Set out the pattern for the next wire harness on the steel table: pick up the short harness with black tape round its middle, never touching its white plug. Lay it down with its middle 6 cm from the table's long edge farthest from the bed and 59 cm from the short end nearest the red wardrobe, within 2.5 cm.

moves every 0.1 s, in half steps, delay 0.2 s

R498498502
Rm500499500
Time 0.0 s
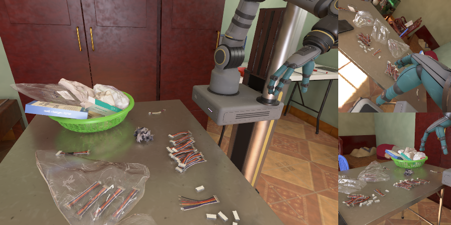C526 R582537370500600500403500474081t513490603i518589604m503590605e577470450

Ri498500500m500484499
Ri496500500m500463488
Ri496500500m501453468
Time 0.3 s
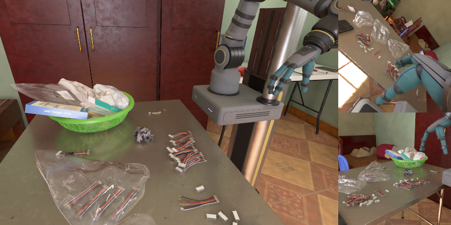C526 R583537370500600500403500474081t513490603i517589604m503586605e578470450

Ri497500500m502464463
Rm501483472
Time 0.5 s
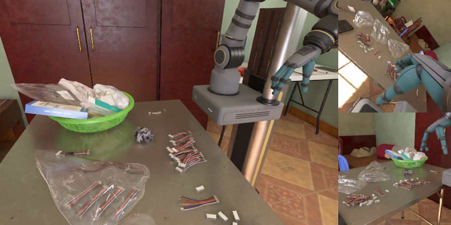C526 R583537370500600500403500474069t513490603i515589604m504553593e578470450

hold
Rm500498494
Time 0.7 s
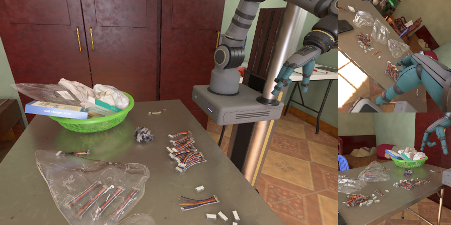C526 R583537370500600500403500474061t513490603i513589604m505538569e578470450

Rm500500496
R484500503498502500500t500506501i500495501
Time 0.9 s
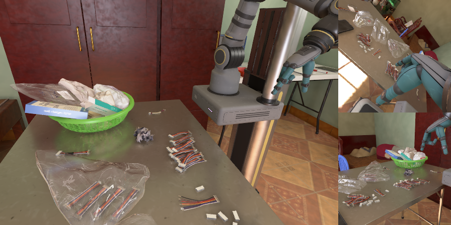C526 R583537370500600500403500474060t513489603i513589604m505536565e578470450

R466502504498504500500t500509500i499490498
R437504506496508502500t500512495i500488494
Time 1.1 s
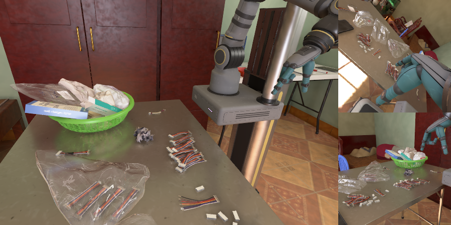C526 R582537370500600500403500474059t513491604i513588604m505536563e577470450

R415506506494512502500t500513488i500487486
R395510507490516503500t500511488i500489489
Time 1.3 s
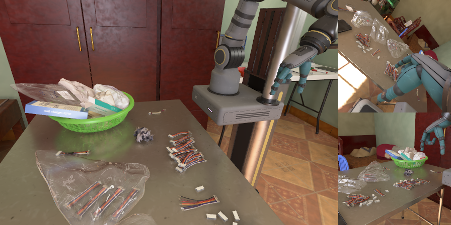C526 R578538370499600499403499476046t513499603i513578603m505537562e576469451

R381514510488520503500t500511491i500490493
R371518512486524505500t500506498i500501500
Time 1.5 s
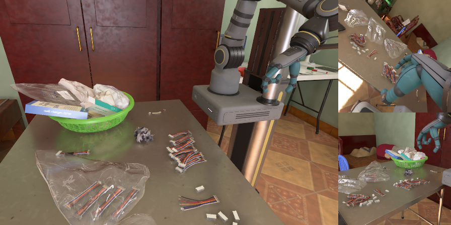C526 R570538371499600497402498481034t513507595i513570593m505537562e574469452

R369520511486526505500t500506499i501494498m501500499
R369522509486528505500t501504499i501497500m501500500
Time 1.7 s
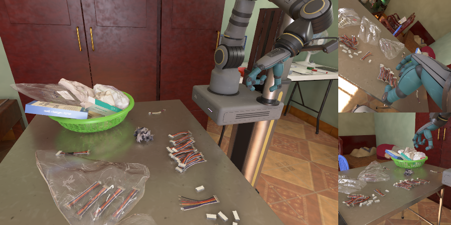C526 R559540371497600493401496487027t513512592i513566592m505537562e572468454

R369524509484528505500t501506497i501493497m500500499
R369528509484530505500t501515495i502486495m500500498
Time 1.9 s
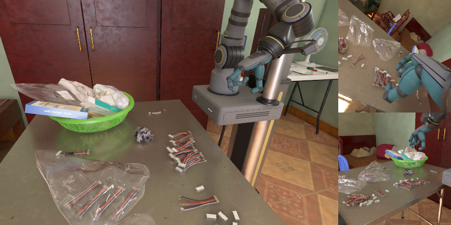C526 R547542372495599489400494496023t513515592i514564591m505537562e571468454

R371530512482530505500t500501500i500499501m500500501
R371530512482532507500t500503499i501494499m500500499
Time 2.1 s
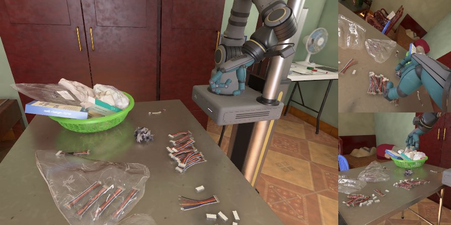C526 R536544372493598484400493505015t514520590i514559589m505537561e570468453

R373532512482532507500t500493502i499507503m500500501
R373534510482532507500m500500501
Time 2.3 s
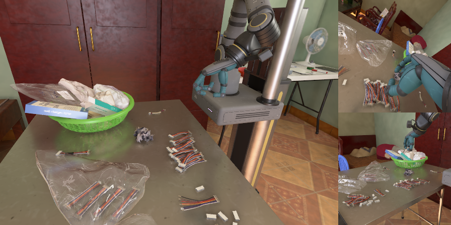C526 R525547373489597480401492515013t514521590i514557590m505537562e569469450

R375536510482532507500e492520443
R375538510480532507500
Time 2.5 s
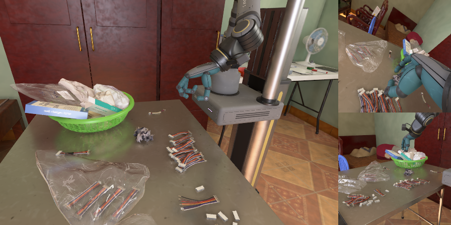C526 R514550374486596476403492525017t514519590i514560591m505537562e568470447

R375540508480532507500
R375542508482532507500
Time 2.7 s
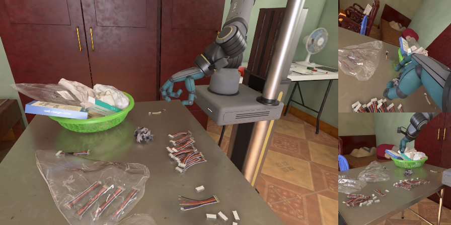C526 R503553374481594473406491534020t514517591i514562592m505537563e567472441

R375544508482532507500
R377546508482532507500
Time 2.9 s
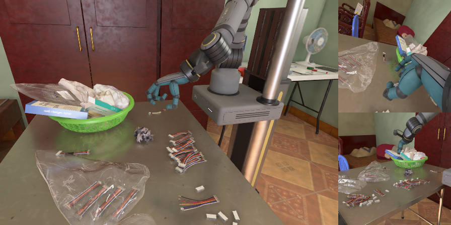C526 R492557375477592470410492544020t514517591i514562592m505537563e565475435

R379550508482530507500
R379552508484528507500
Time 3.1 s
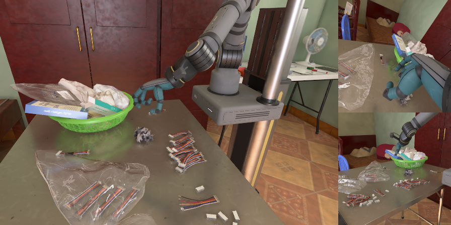C526 R481561375472590467415493553020t514517591i514562592m505537563e561480429

R381554508484528505500
R381556506484526505500
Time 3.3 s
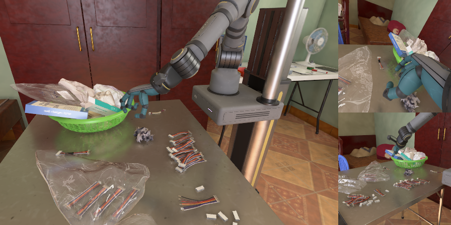C526 R470565376468588466420494560020t514517591i514562592m505537563e557485423

R383560506484524505500
R385564504486522505500
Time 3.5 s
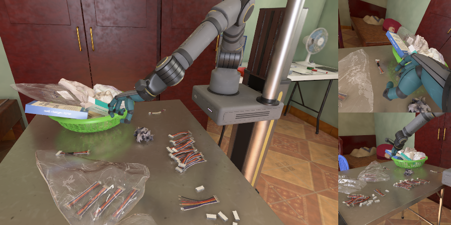C526 R460570377464586465426496567020t514517591i514562592m505537563e551492419

R389568507488520505500
R393574505490514503500
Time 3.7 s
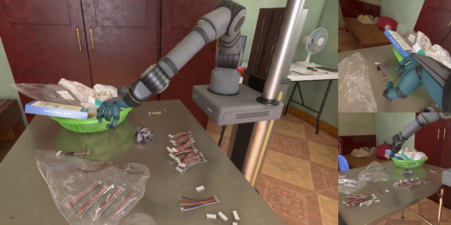C526 R450576377460584464431498572020t514517591i514562592m505537563e544499417

R399578505494508502500
R414576504
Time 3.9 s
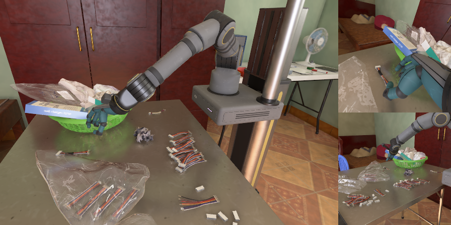C526 R440582378457583464435499576020t514517591i514562592m505537563e537508416

R432572503
R456560501
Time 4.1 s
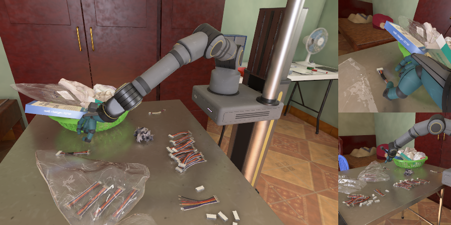C526 R432589378457582464436500577020t514517591i514562592m505537563e529518417

R476548500
R490530499
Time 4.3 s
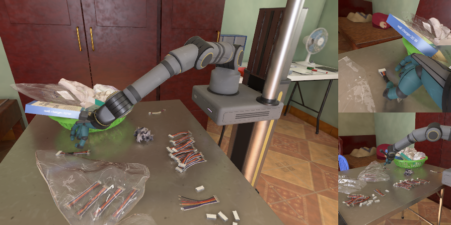C526 R427594378457582464436500577020t514517591i514562592m505537563e525527419

R496516500
hold
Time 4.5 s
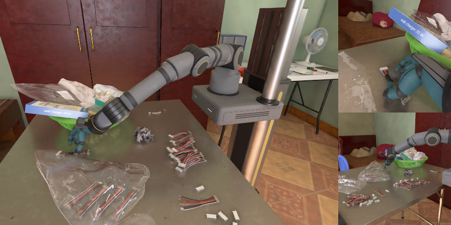C526 R426598378457582464436500577020t514517591i514562592m505537563e524531420

hold
hold
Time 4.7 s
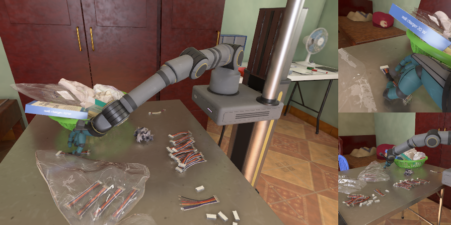C526 R426599378456582463436500577020t514517591i514562592m505537563e523532420

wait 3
R500496502
hold
hold
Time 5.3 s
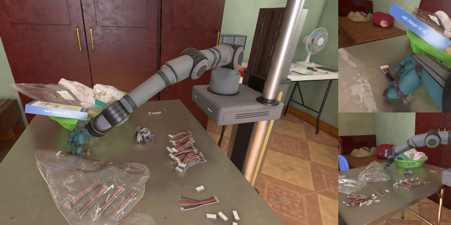C526 R426599378456582463436500577020t514517591i514562592m505537563e524532420

hold
hold
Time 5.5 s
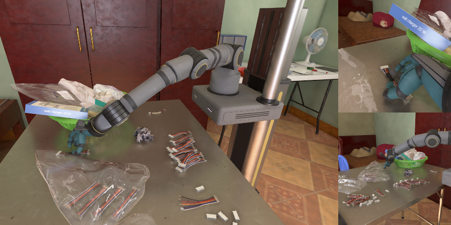C526 R426598378456582463436500577020t514517591i514562592m505537563e524532420

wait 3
R498500502t500504500i500496500
R498504502500500502500t500505499i500496499m500500499
R496508502t500501500i500499500m499500500
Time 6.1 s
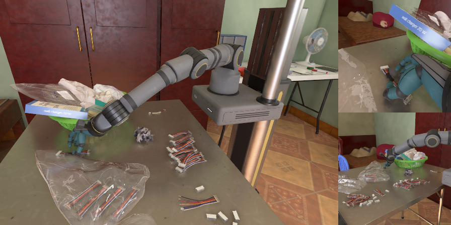C526 R426598378456582463436500577020t514517591i514562592m505537563e524532420

R496510502t500501499i500497499m499500500
R496512504t501509497i502490496m500500498
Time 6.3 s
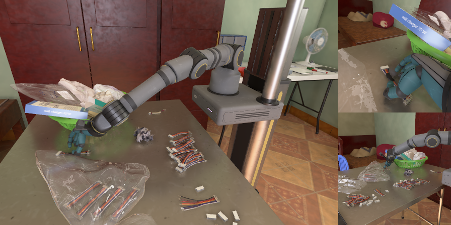C526 R425599378456582463436500577015t514520590i514559591m505537562e523533420

R496512504t500501500i500499500m501500500
R498512502t501507498i501493498m501500499
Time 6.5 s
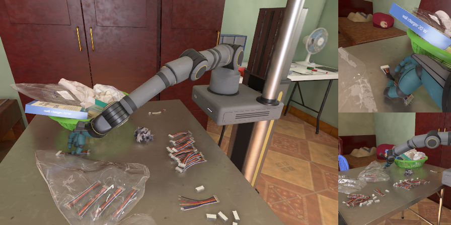C526 R425600378456582463436500577015t514520590i514558591m505537562e523535420

R498512502t500496501i499504502m500500501
R498512502t500497501
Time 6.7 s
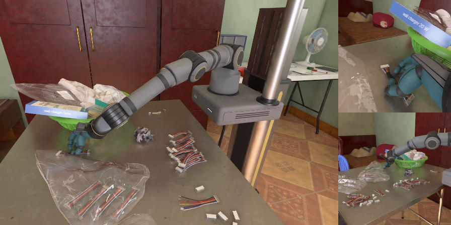C526 R425601378456582463436500577009t514524589i515554590m505536561e523536421

R498514502i499505502
R500498502
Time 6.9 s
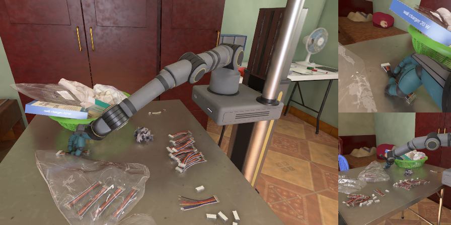C526 R425602378456582463436500577009t515524589i515554590m505536562e522537421

Rt499498501
Rt499497501i499503501
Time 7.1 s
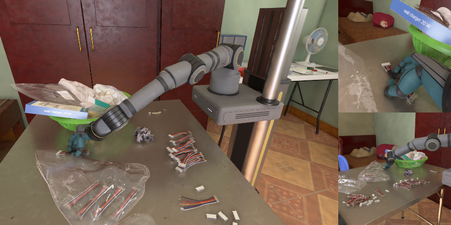C526 R425602378455582463436500577011t515523589i515556591m505536562e522538421

Rt499499501
R500500502i500502501
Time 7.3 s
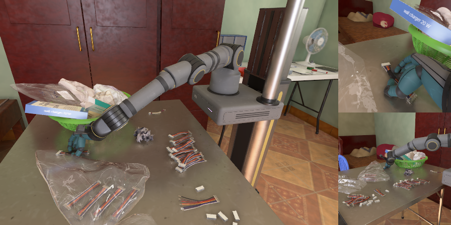C526 R425602378456582463436500577012t514522590i514557591m505536562e523537421

hold
hold
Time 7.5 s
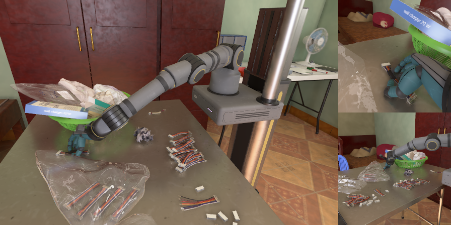C526 R425602378456582463436500577014t514521591i514558592m505536562e523537421

Rt500505500i500495500
R500502502
Ri500495500
Ri501495500
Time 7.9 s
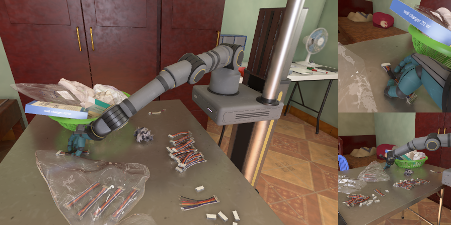C526 R425602378456582463436500577009t515524591i514555592m505536562e523537421

R500502502i501495500
Rt500501500i501495500
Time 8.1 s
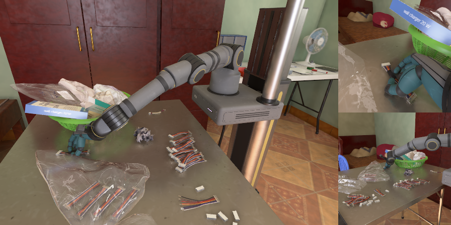C526 R425602378456582463436500577007t515526591i515553592m505536562e523537421

Rt500502500i501495500
Rt499503500i500495500
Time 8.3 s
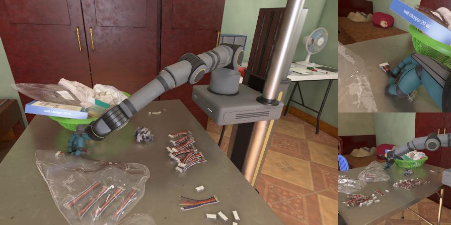C526 R425602378456582463436500577004t515526590i515550592m505536562e523537421

R498504502t499499500i499499500
Rt500500499i500499499m500500499
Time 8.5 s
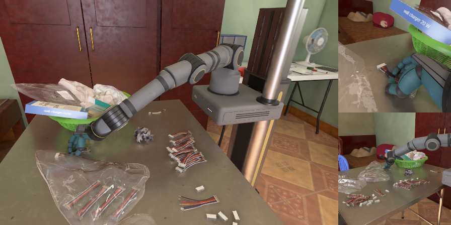C526 R425602378456582463436500577003t515527591i516548592m505536562e523537421

R500504502m500500498
R500502502
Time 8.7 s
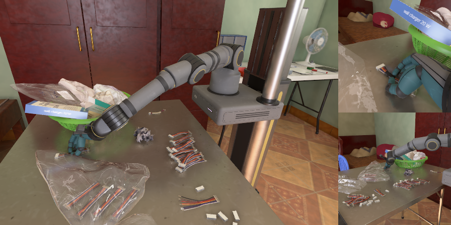C526 R425602378456582463436500577003t515526590i515547592m505536562e522538421

Rm500500498
hold
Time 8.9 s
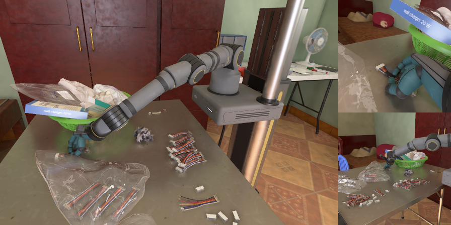C526 R425602378456582463436500577003t515526590i516547591m505537560e522538421

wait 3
R510500505502500496500
R520500505507500492500
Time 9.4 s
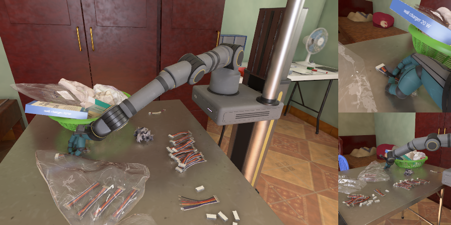C526 R425602378456582463436500577003t515526590i516547591m505537559e522538421

R534500508511500485500t499502500i500499500
R542500509515500481500
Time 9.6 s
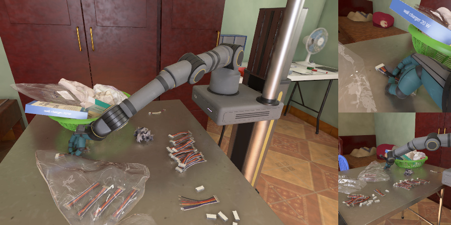C526 R426602379457583464436500577003t515526590i516547591m505537559e523535420

R547500509520500475500
R549500511524500472500
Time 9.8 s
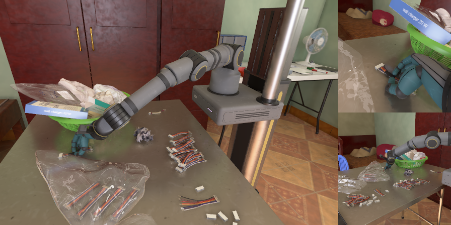C526 R429602380461586468436500577002t515527590i516547591m505537559e524532419

R549502511526500468500
R549502513526500468500
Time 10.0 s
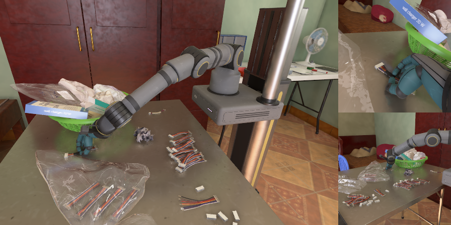C526 R434602380468591474436500577002t515527590i516547592m505537559e524530419

R549502511524500470500
R547502511522500473500
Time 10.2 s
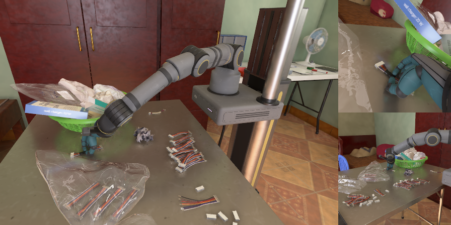C526 R438602382477596481436500577002t515527590i516547591m505537559e524531419

R542502509517500479500
R534502508511500485500
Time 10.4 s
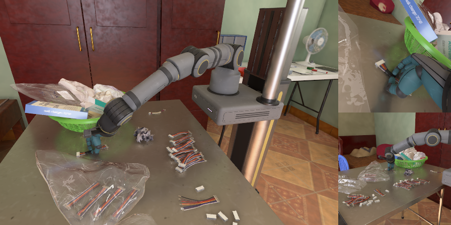C526 R443602383485598488436500577002t515527590i516547591m505537559e524531419

R522502505507500490500
hold
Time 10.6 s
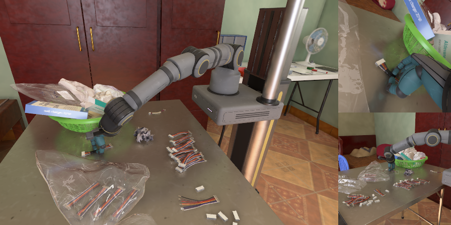C526 R446602383490599492436500576002t515527590i516547591m505537559e525530419

hold
hold
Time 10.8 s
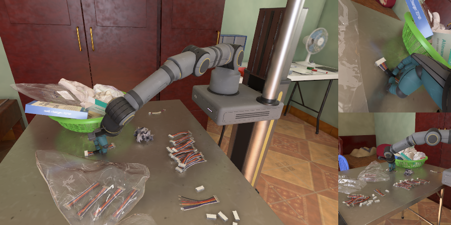C526 R447602384492599493436500576002t515527590i516547591m505537559e525530419

hold
R500500502
hold
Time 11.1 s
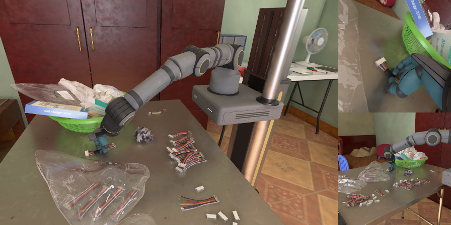C526 R448602384492599493436500576002t515527590i516547591m505537559e525530419

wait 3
R500498502
hold
hold
Rt501501500i500498500
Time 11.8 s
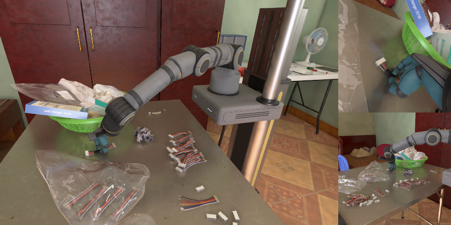C526 R448602384492599493436500577002t515527590i516547591m505536559e525529419

Ri500499500
R500504502t500501500
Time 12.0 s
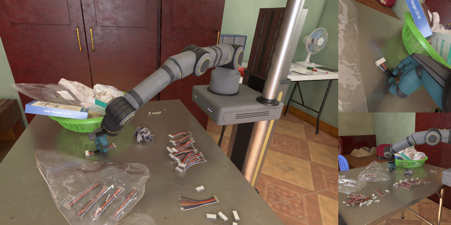C526 R448602384492599493436500577002t514527590i516547592m505536559e525529419

Rt500499500i500501500
Rt500498500i500502500
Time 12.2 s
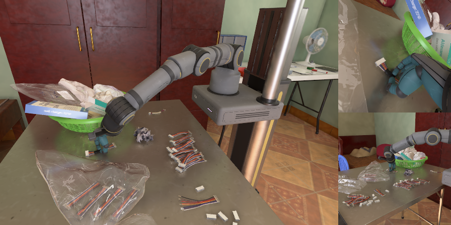C526 R448602384492599493436500577002t515527590i516547592m505536559e525529419

R498504502t500497500i500503500
Rt499496500i499504500
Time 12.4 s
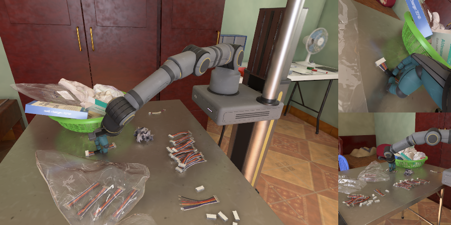C526 R448602384492599493436500576002t515527590i516547591m505536559e525529418

Rt499496500i499505500
Rt499496501i499505501
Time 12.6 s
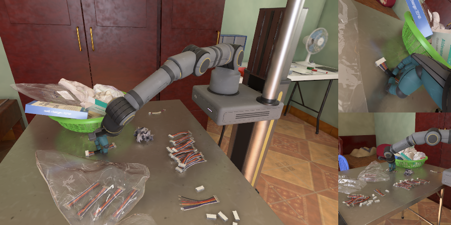C526 R448602384492599493436500576004t515526590i516548591m505536559e525530419

hold
hold
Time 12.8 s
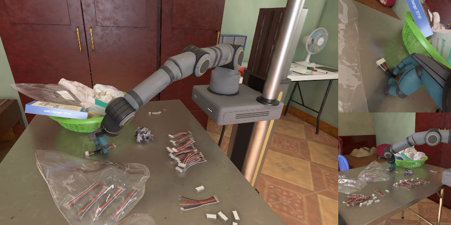C526 R447602384492599493436500576007t514524589i515550590m505536559e525530419

R500504502t500501501i499503501m500500503
Rt500500501i500501500
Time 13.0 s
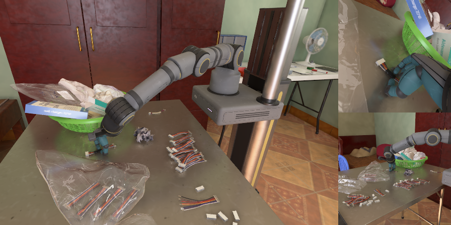C526 R447602384492599493436500576009t514523590i515552591m505536559e525530419

Rm500500501
R500504502m500500499
Rm500500498
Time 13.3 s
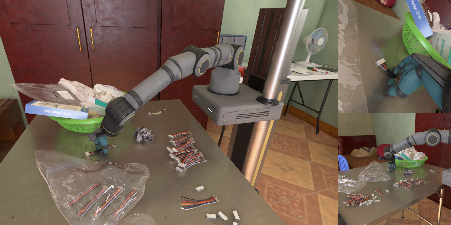C526 R447602384492599493436500576009t514523590i515553591m505536560e525530419

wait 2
Rt500502500i500497500m500500499
Rt501504499i501495499m500500498
Rt501506499i501493498m500500497
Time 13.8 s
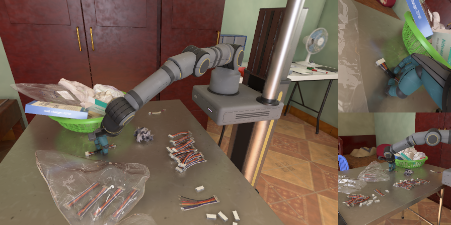C526 R447602384492599493436500576009t514523590i515553591m505536560e525530419

Rt501506499i501494498
Rm500500497
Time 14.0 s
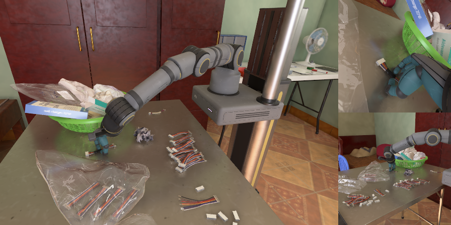C526 R448603384492599493436500576005t514526589i516549590m505536558e525530419

hold
Rt500502500i500498500
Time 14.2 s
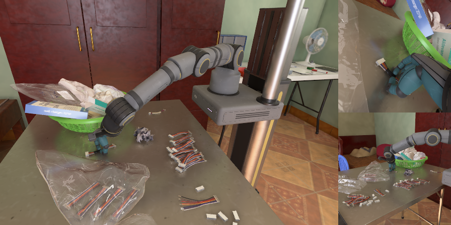C526 R448603384492599493436500576002t515528589i516547590m505536557e525530419

Ri500497500m500501499
hold
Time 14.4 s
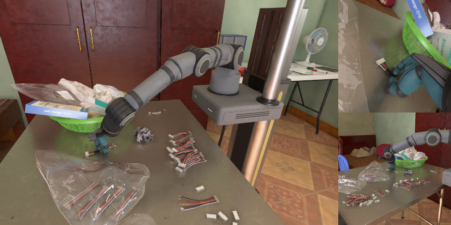C526 R448603384492599493436500576001t515528589i516547590m505536555e525530419

Rm500501501
R500502502
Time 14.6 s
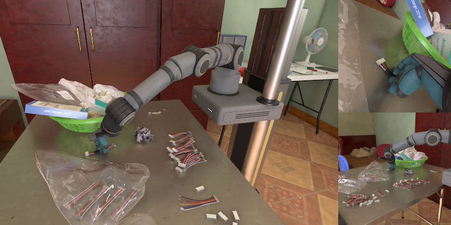C526 R448603384492599493436500576002t515528589i516547590m505537555e525530419

hold
hold
hold
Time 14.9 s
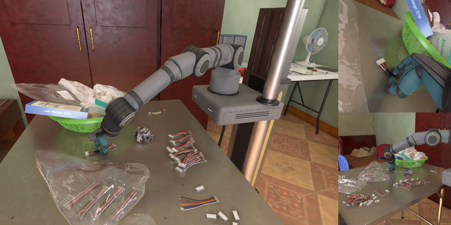C526 R447602384492599493436500576002t515528589i516547590m505538556e525530419

hold
hold
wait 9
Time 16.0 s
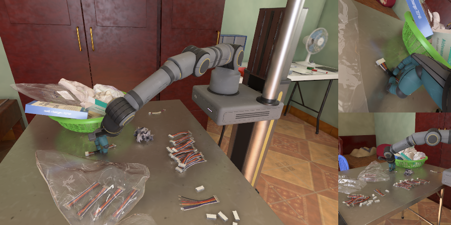C526 R447602384492599493436500576002t515528589i516547590m505538556e525530419

hold
hold
hold
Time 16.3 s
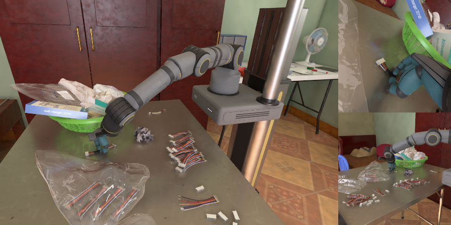C526 R447602384492599493436500576002t515528589i516547590m505538556e525530419

hold
hold
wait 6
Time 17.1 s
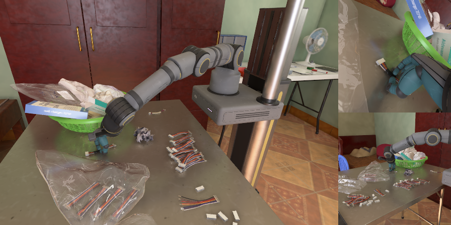C526 R447602384492599493436500576002t515528589i516547590m505538556e525530419

hold
hold
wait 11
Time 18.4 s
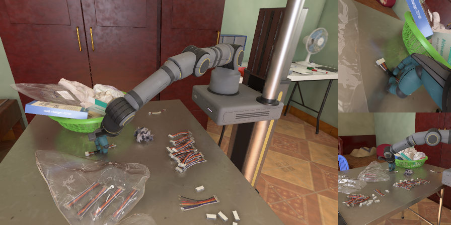C526 R447602384492599493436500576002t515528589i516547590m505538556e525530419

hold
hold
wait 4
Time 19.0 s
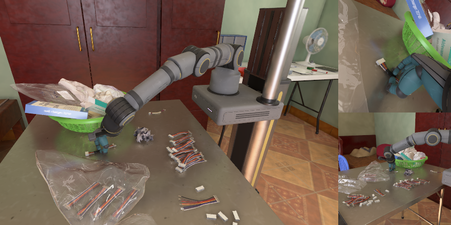C526 R447602384492599493436500576002t515528589i516547590m505538556e525530419

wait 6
R500494502
R504486500
R512468499
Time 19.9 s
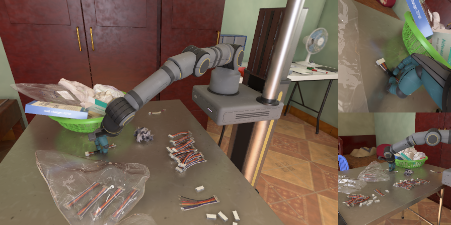C526 R447602384492599493436500576002t515528589i516547590m505538556e525530419

R524452496t500504499i501496498
R547440489500496500500t500502500i501497499
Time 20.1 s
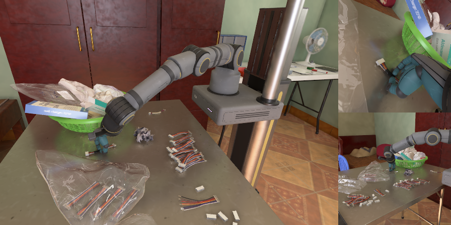C526 R448601384492599493436500577002t515528589i516547591m505538556e526527418

R571438485500492500500t500503500i501496499
R596444478500484500500i501496498m500500499
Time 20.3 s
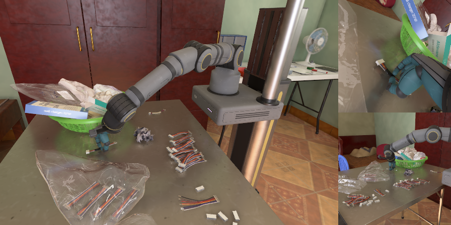C526 R450597383492599493435500576002t515528589i516547591m505538556e528521417

R610452477500478500500t500504499i500495497m500500498
R620462474500472498500t500505498
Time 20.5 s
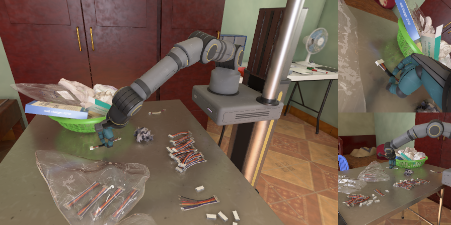C526 R457592381492599493433500574002t515528590i516547592m505538556e534511416

R622470472502468498500i501494496m500500498
R624478470502464498500t500506497i501493496
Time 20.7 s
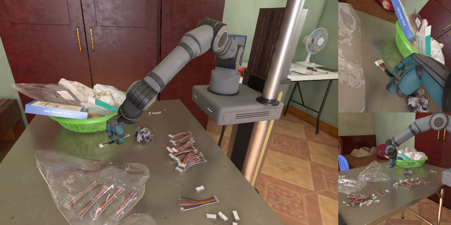C526 R466588379492599492428500569001t515528590i516547591m505538554e541502416

R624486470502462500500
R624492470500462500500t500507498
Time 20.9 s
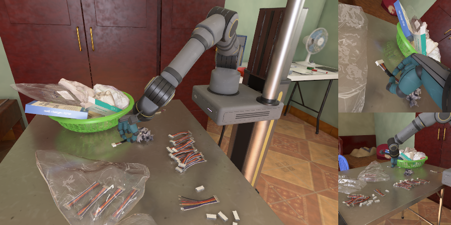C526 R477585376493599491422500562001t515528590i516547591m505538553e547496417

R624496472500462498500i502492495
R624500470500462498500
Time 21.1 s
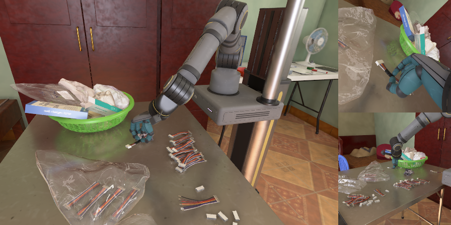C526 R488584374494599491415499552001t515529589i515547592m505538553e554491418

R624506470500462498500
R624512470500462500500
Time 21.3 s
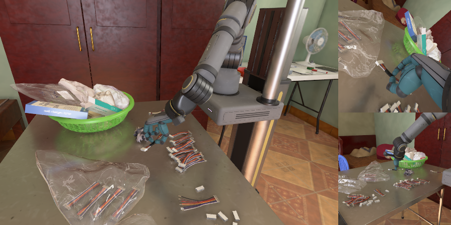C526 R499584371495599490409500542000t514529590i516547592m505538553e559488420

R624518472500466500500t501504498
R622526472500468500500t501502499i500494496
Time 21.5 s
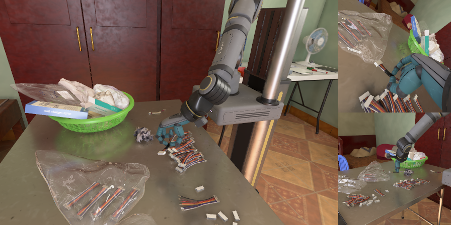C526 R510585368496599490405500531000t514530590i517547592m505538553e564486421

R618534472500472498500t500501500i499495497m500500501
R608546475500480498500t500502500
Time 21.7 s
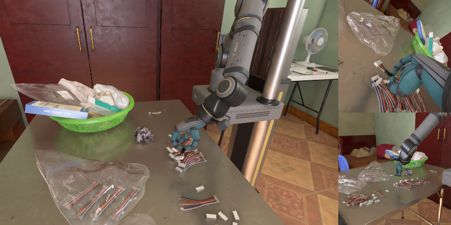C526 R521586366497599490402499521000t514529590i517547592m505538553e568486421

R594554478500488498500m500500502
R569558485e524538470
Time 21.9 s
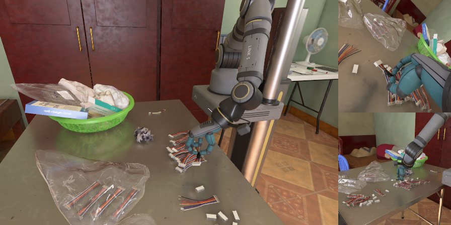C526 R531590363498599489401500513001t514528590i516546592m505538553e572487420

R545556491
R522544495
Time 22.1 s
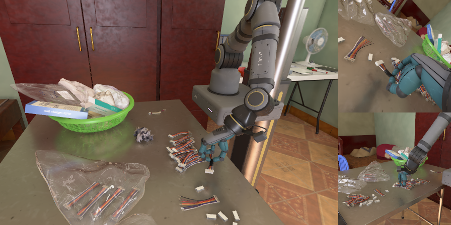C526 R539594361499599490400500510001t514528591i515546592m505537554e575490417

R510530499
R502514500
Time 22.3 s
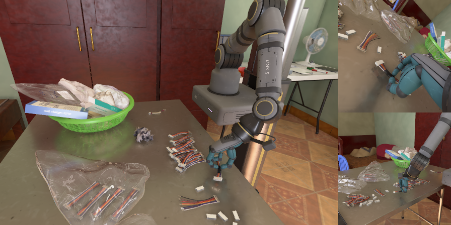C526 R543599360499599490400500510001t514528591i516546592m505537555e576493415

R498504500500498500500
Rt501504498
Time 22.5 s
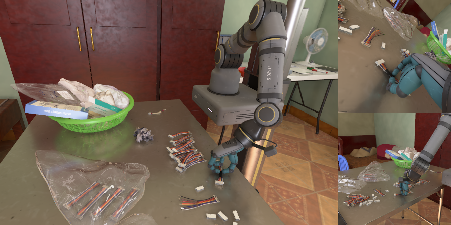C526 R544602360499599490400500510001t514528591i516546592m505537555e576494414

Rt501505498i501495497
Rt501506498i501494497m500500499
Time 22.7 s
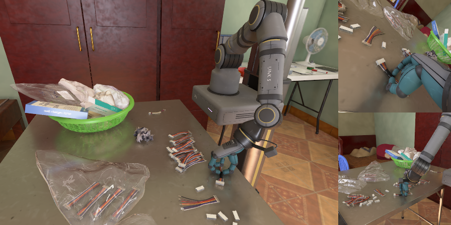C526 R544602360499599489400500509002t514528591i516546591m505538555e576494414

Ri502494496m500500498
R498502502t501507498i502493496
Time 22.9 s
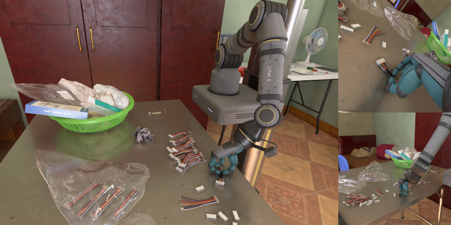C526 R544602360499599490400500509002t514528590i516546591m505538555e576494414

Rt501507497
R498498502
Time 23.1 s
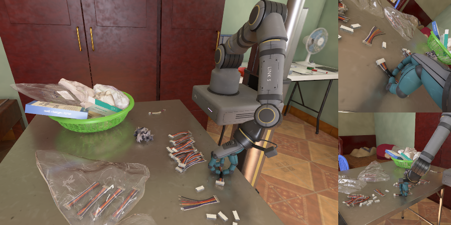C526 R544602360499599490400500509002t514528590i517546591m505538554e576494414

hold
hold
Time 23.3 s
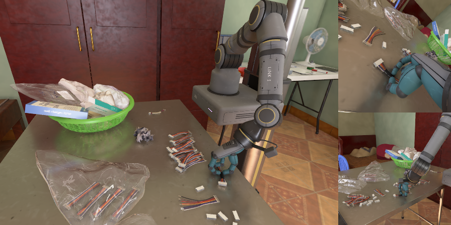C526 R544602360499599490400500509001t514528590i518546591m505537553e576494414

hold
Rt501506498
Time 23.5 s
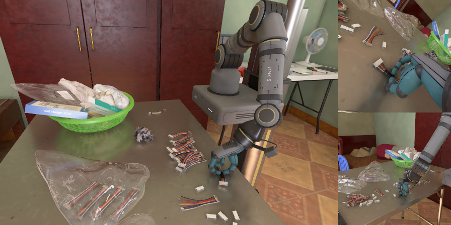C526 R544602360499599490400500509001t514528590i518546591m505537553e576494414

R498500500t500503499i499497498
R498502502t500499500i500501500
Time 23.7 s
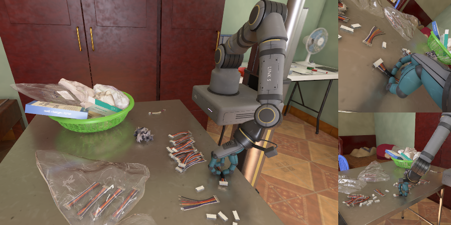C526 R544602360499599490400500509001t514528590i518546591m505537553e576494414

hold
Rt500498500i500502500
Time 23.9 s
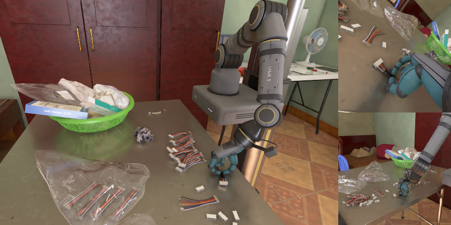C526 R544602360499599490400500509001t514528591i518546591m505537553e576494414

Rt500497500i501503500
Rt500495500i501506500
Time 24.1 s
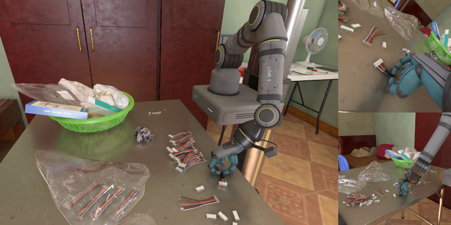C526 R544602360499599490400500509003t514527590i518547591m505537553e576494414

Rt500492501i499510500m500499504
Rt500495500m500500505
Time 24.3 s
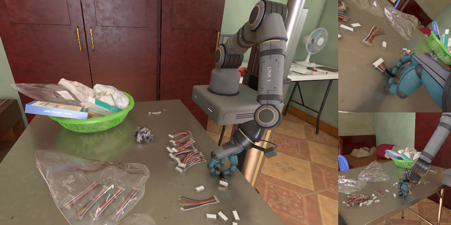C526 R544602360499599490400500509005t514525590i518548591m505537553e576494414

Rt500498500i497505501m500500506
Rm500500505
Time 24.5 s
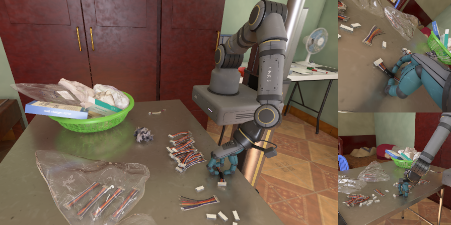C526 R544602360499599490400500509012t514521591i518554591m505537555e576494414

Rt500501500i498501500m500500504
Rm500500503
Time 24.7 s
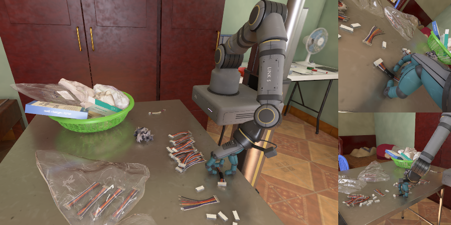C526 R544602360499599490400500509015t514520591i516557592m505537558e576494414

R498498500i498500500
R498494500i499500500
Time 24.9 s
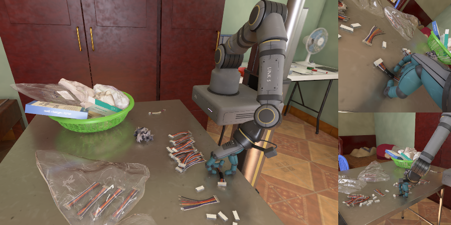C526 R544602360499599490400500509014t514521591i515558592m505537561e576494414

R500488500
R500480502
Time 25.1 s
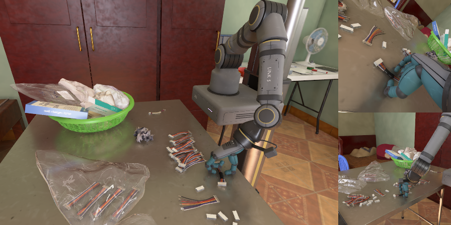C526 R544602360499599490400500509014t514521591i514558592m505537562e576494414

R500464504
R500448506
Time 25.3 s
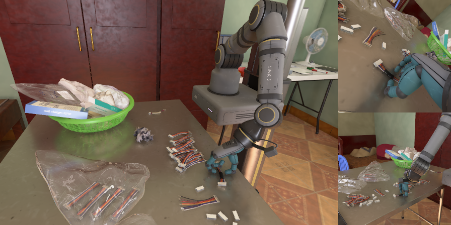C526 R544601360499599490400500509014t514521591i514558592m505537562e576493415

R499428510
R501412516
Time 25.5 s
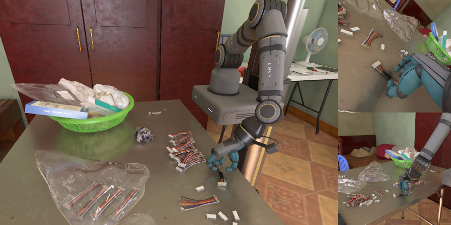C526 R544597360499599490400500509014t514521591i514558592m505537562e576491417

R502408524
R506414530
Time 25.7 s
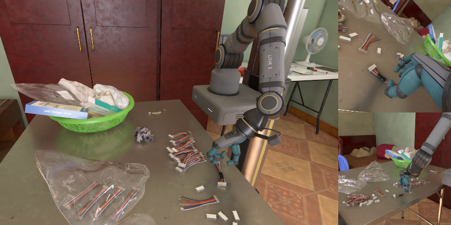C526 R544590361499599489400500509014t514521591i514558592m505537562e575486421

R506432530
R504448528
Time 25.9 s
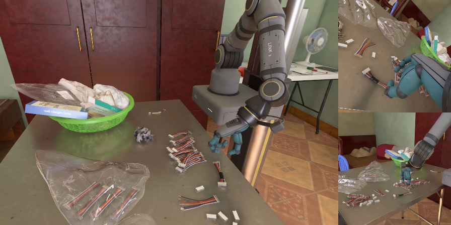C526 R545582364499599489400500509014t514521591i514558592m505537562e574481426

R503468520
hold
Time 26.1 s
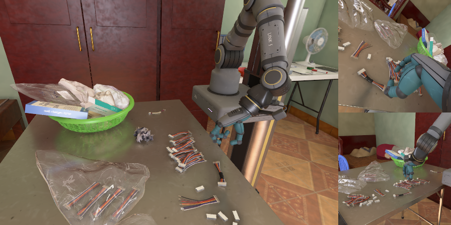C526 R545577366499599489400500509014t514521591i514558592m505537562e574478431

hold
hold
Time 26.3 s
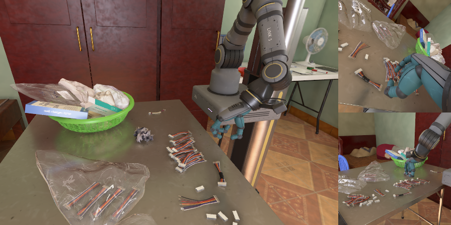C526 R546575367499599489400500509014t514521591i514558592m505537562e574477432

hold
hold
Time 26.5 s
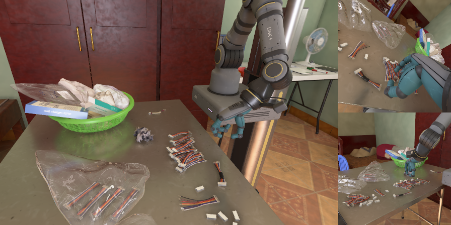C526 R546575367499599490400500509014t514521591i514558592m505537562e574477432

hold
R496500502
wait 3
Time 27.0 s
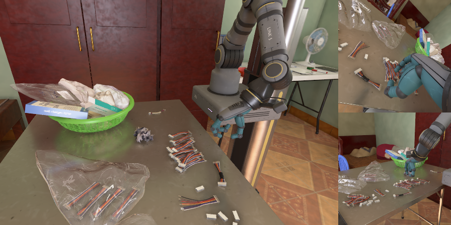C526 R546575367499599490400500509014t514521591i514558592m505537562e574477432

hold
hold
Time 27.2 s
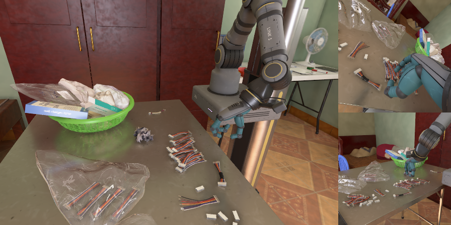C526 R545575367499599490400500509014t514521591i514558592m505537562e574477432

hold
hold
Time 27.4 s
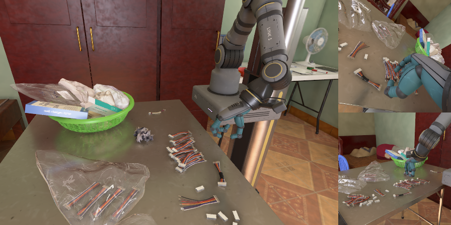C526 R545575367499599490400500509014t514521591i514558592m505537562e574477432

hold
hold
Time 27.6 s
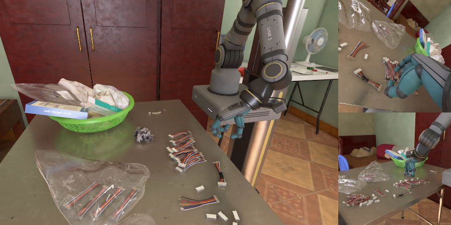C526 R545575367499599490400500509014t514521591i514558592m505537562e574477432

hold
hold
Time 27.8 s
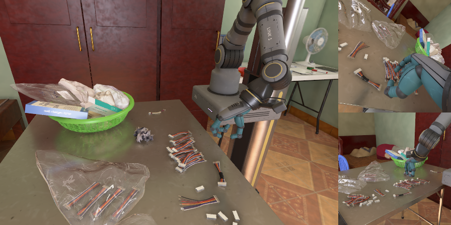C526 R545575367499599490400500509014t514521591i514558592m505537562e574477432

done
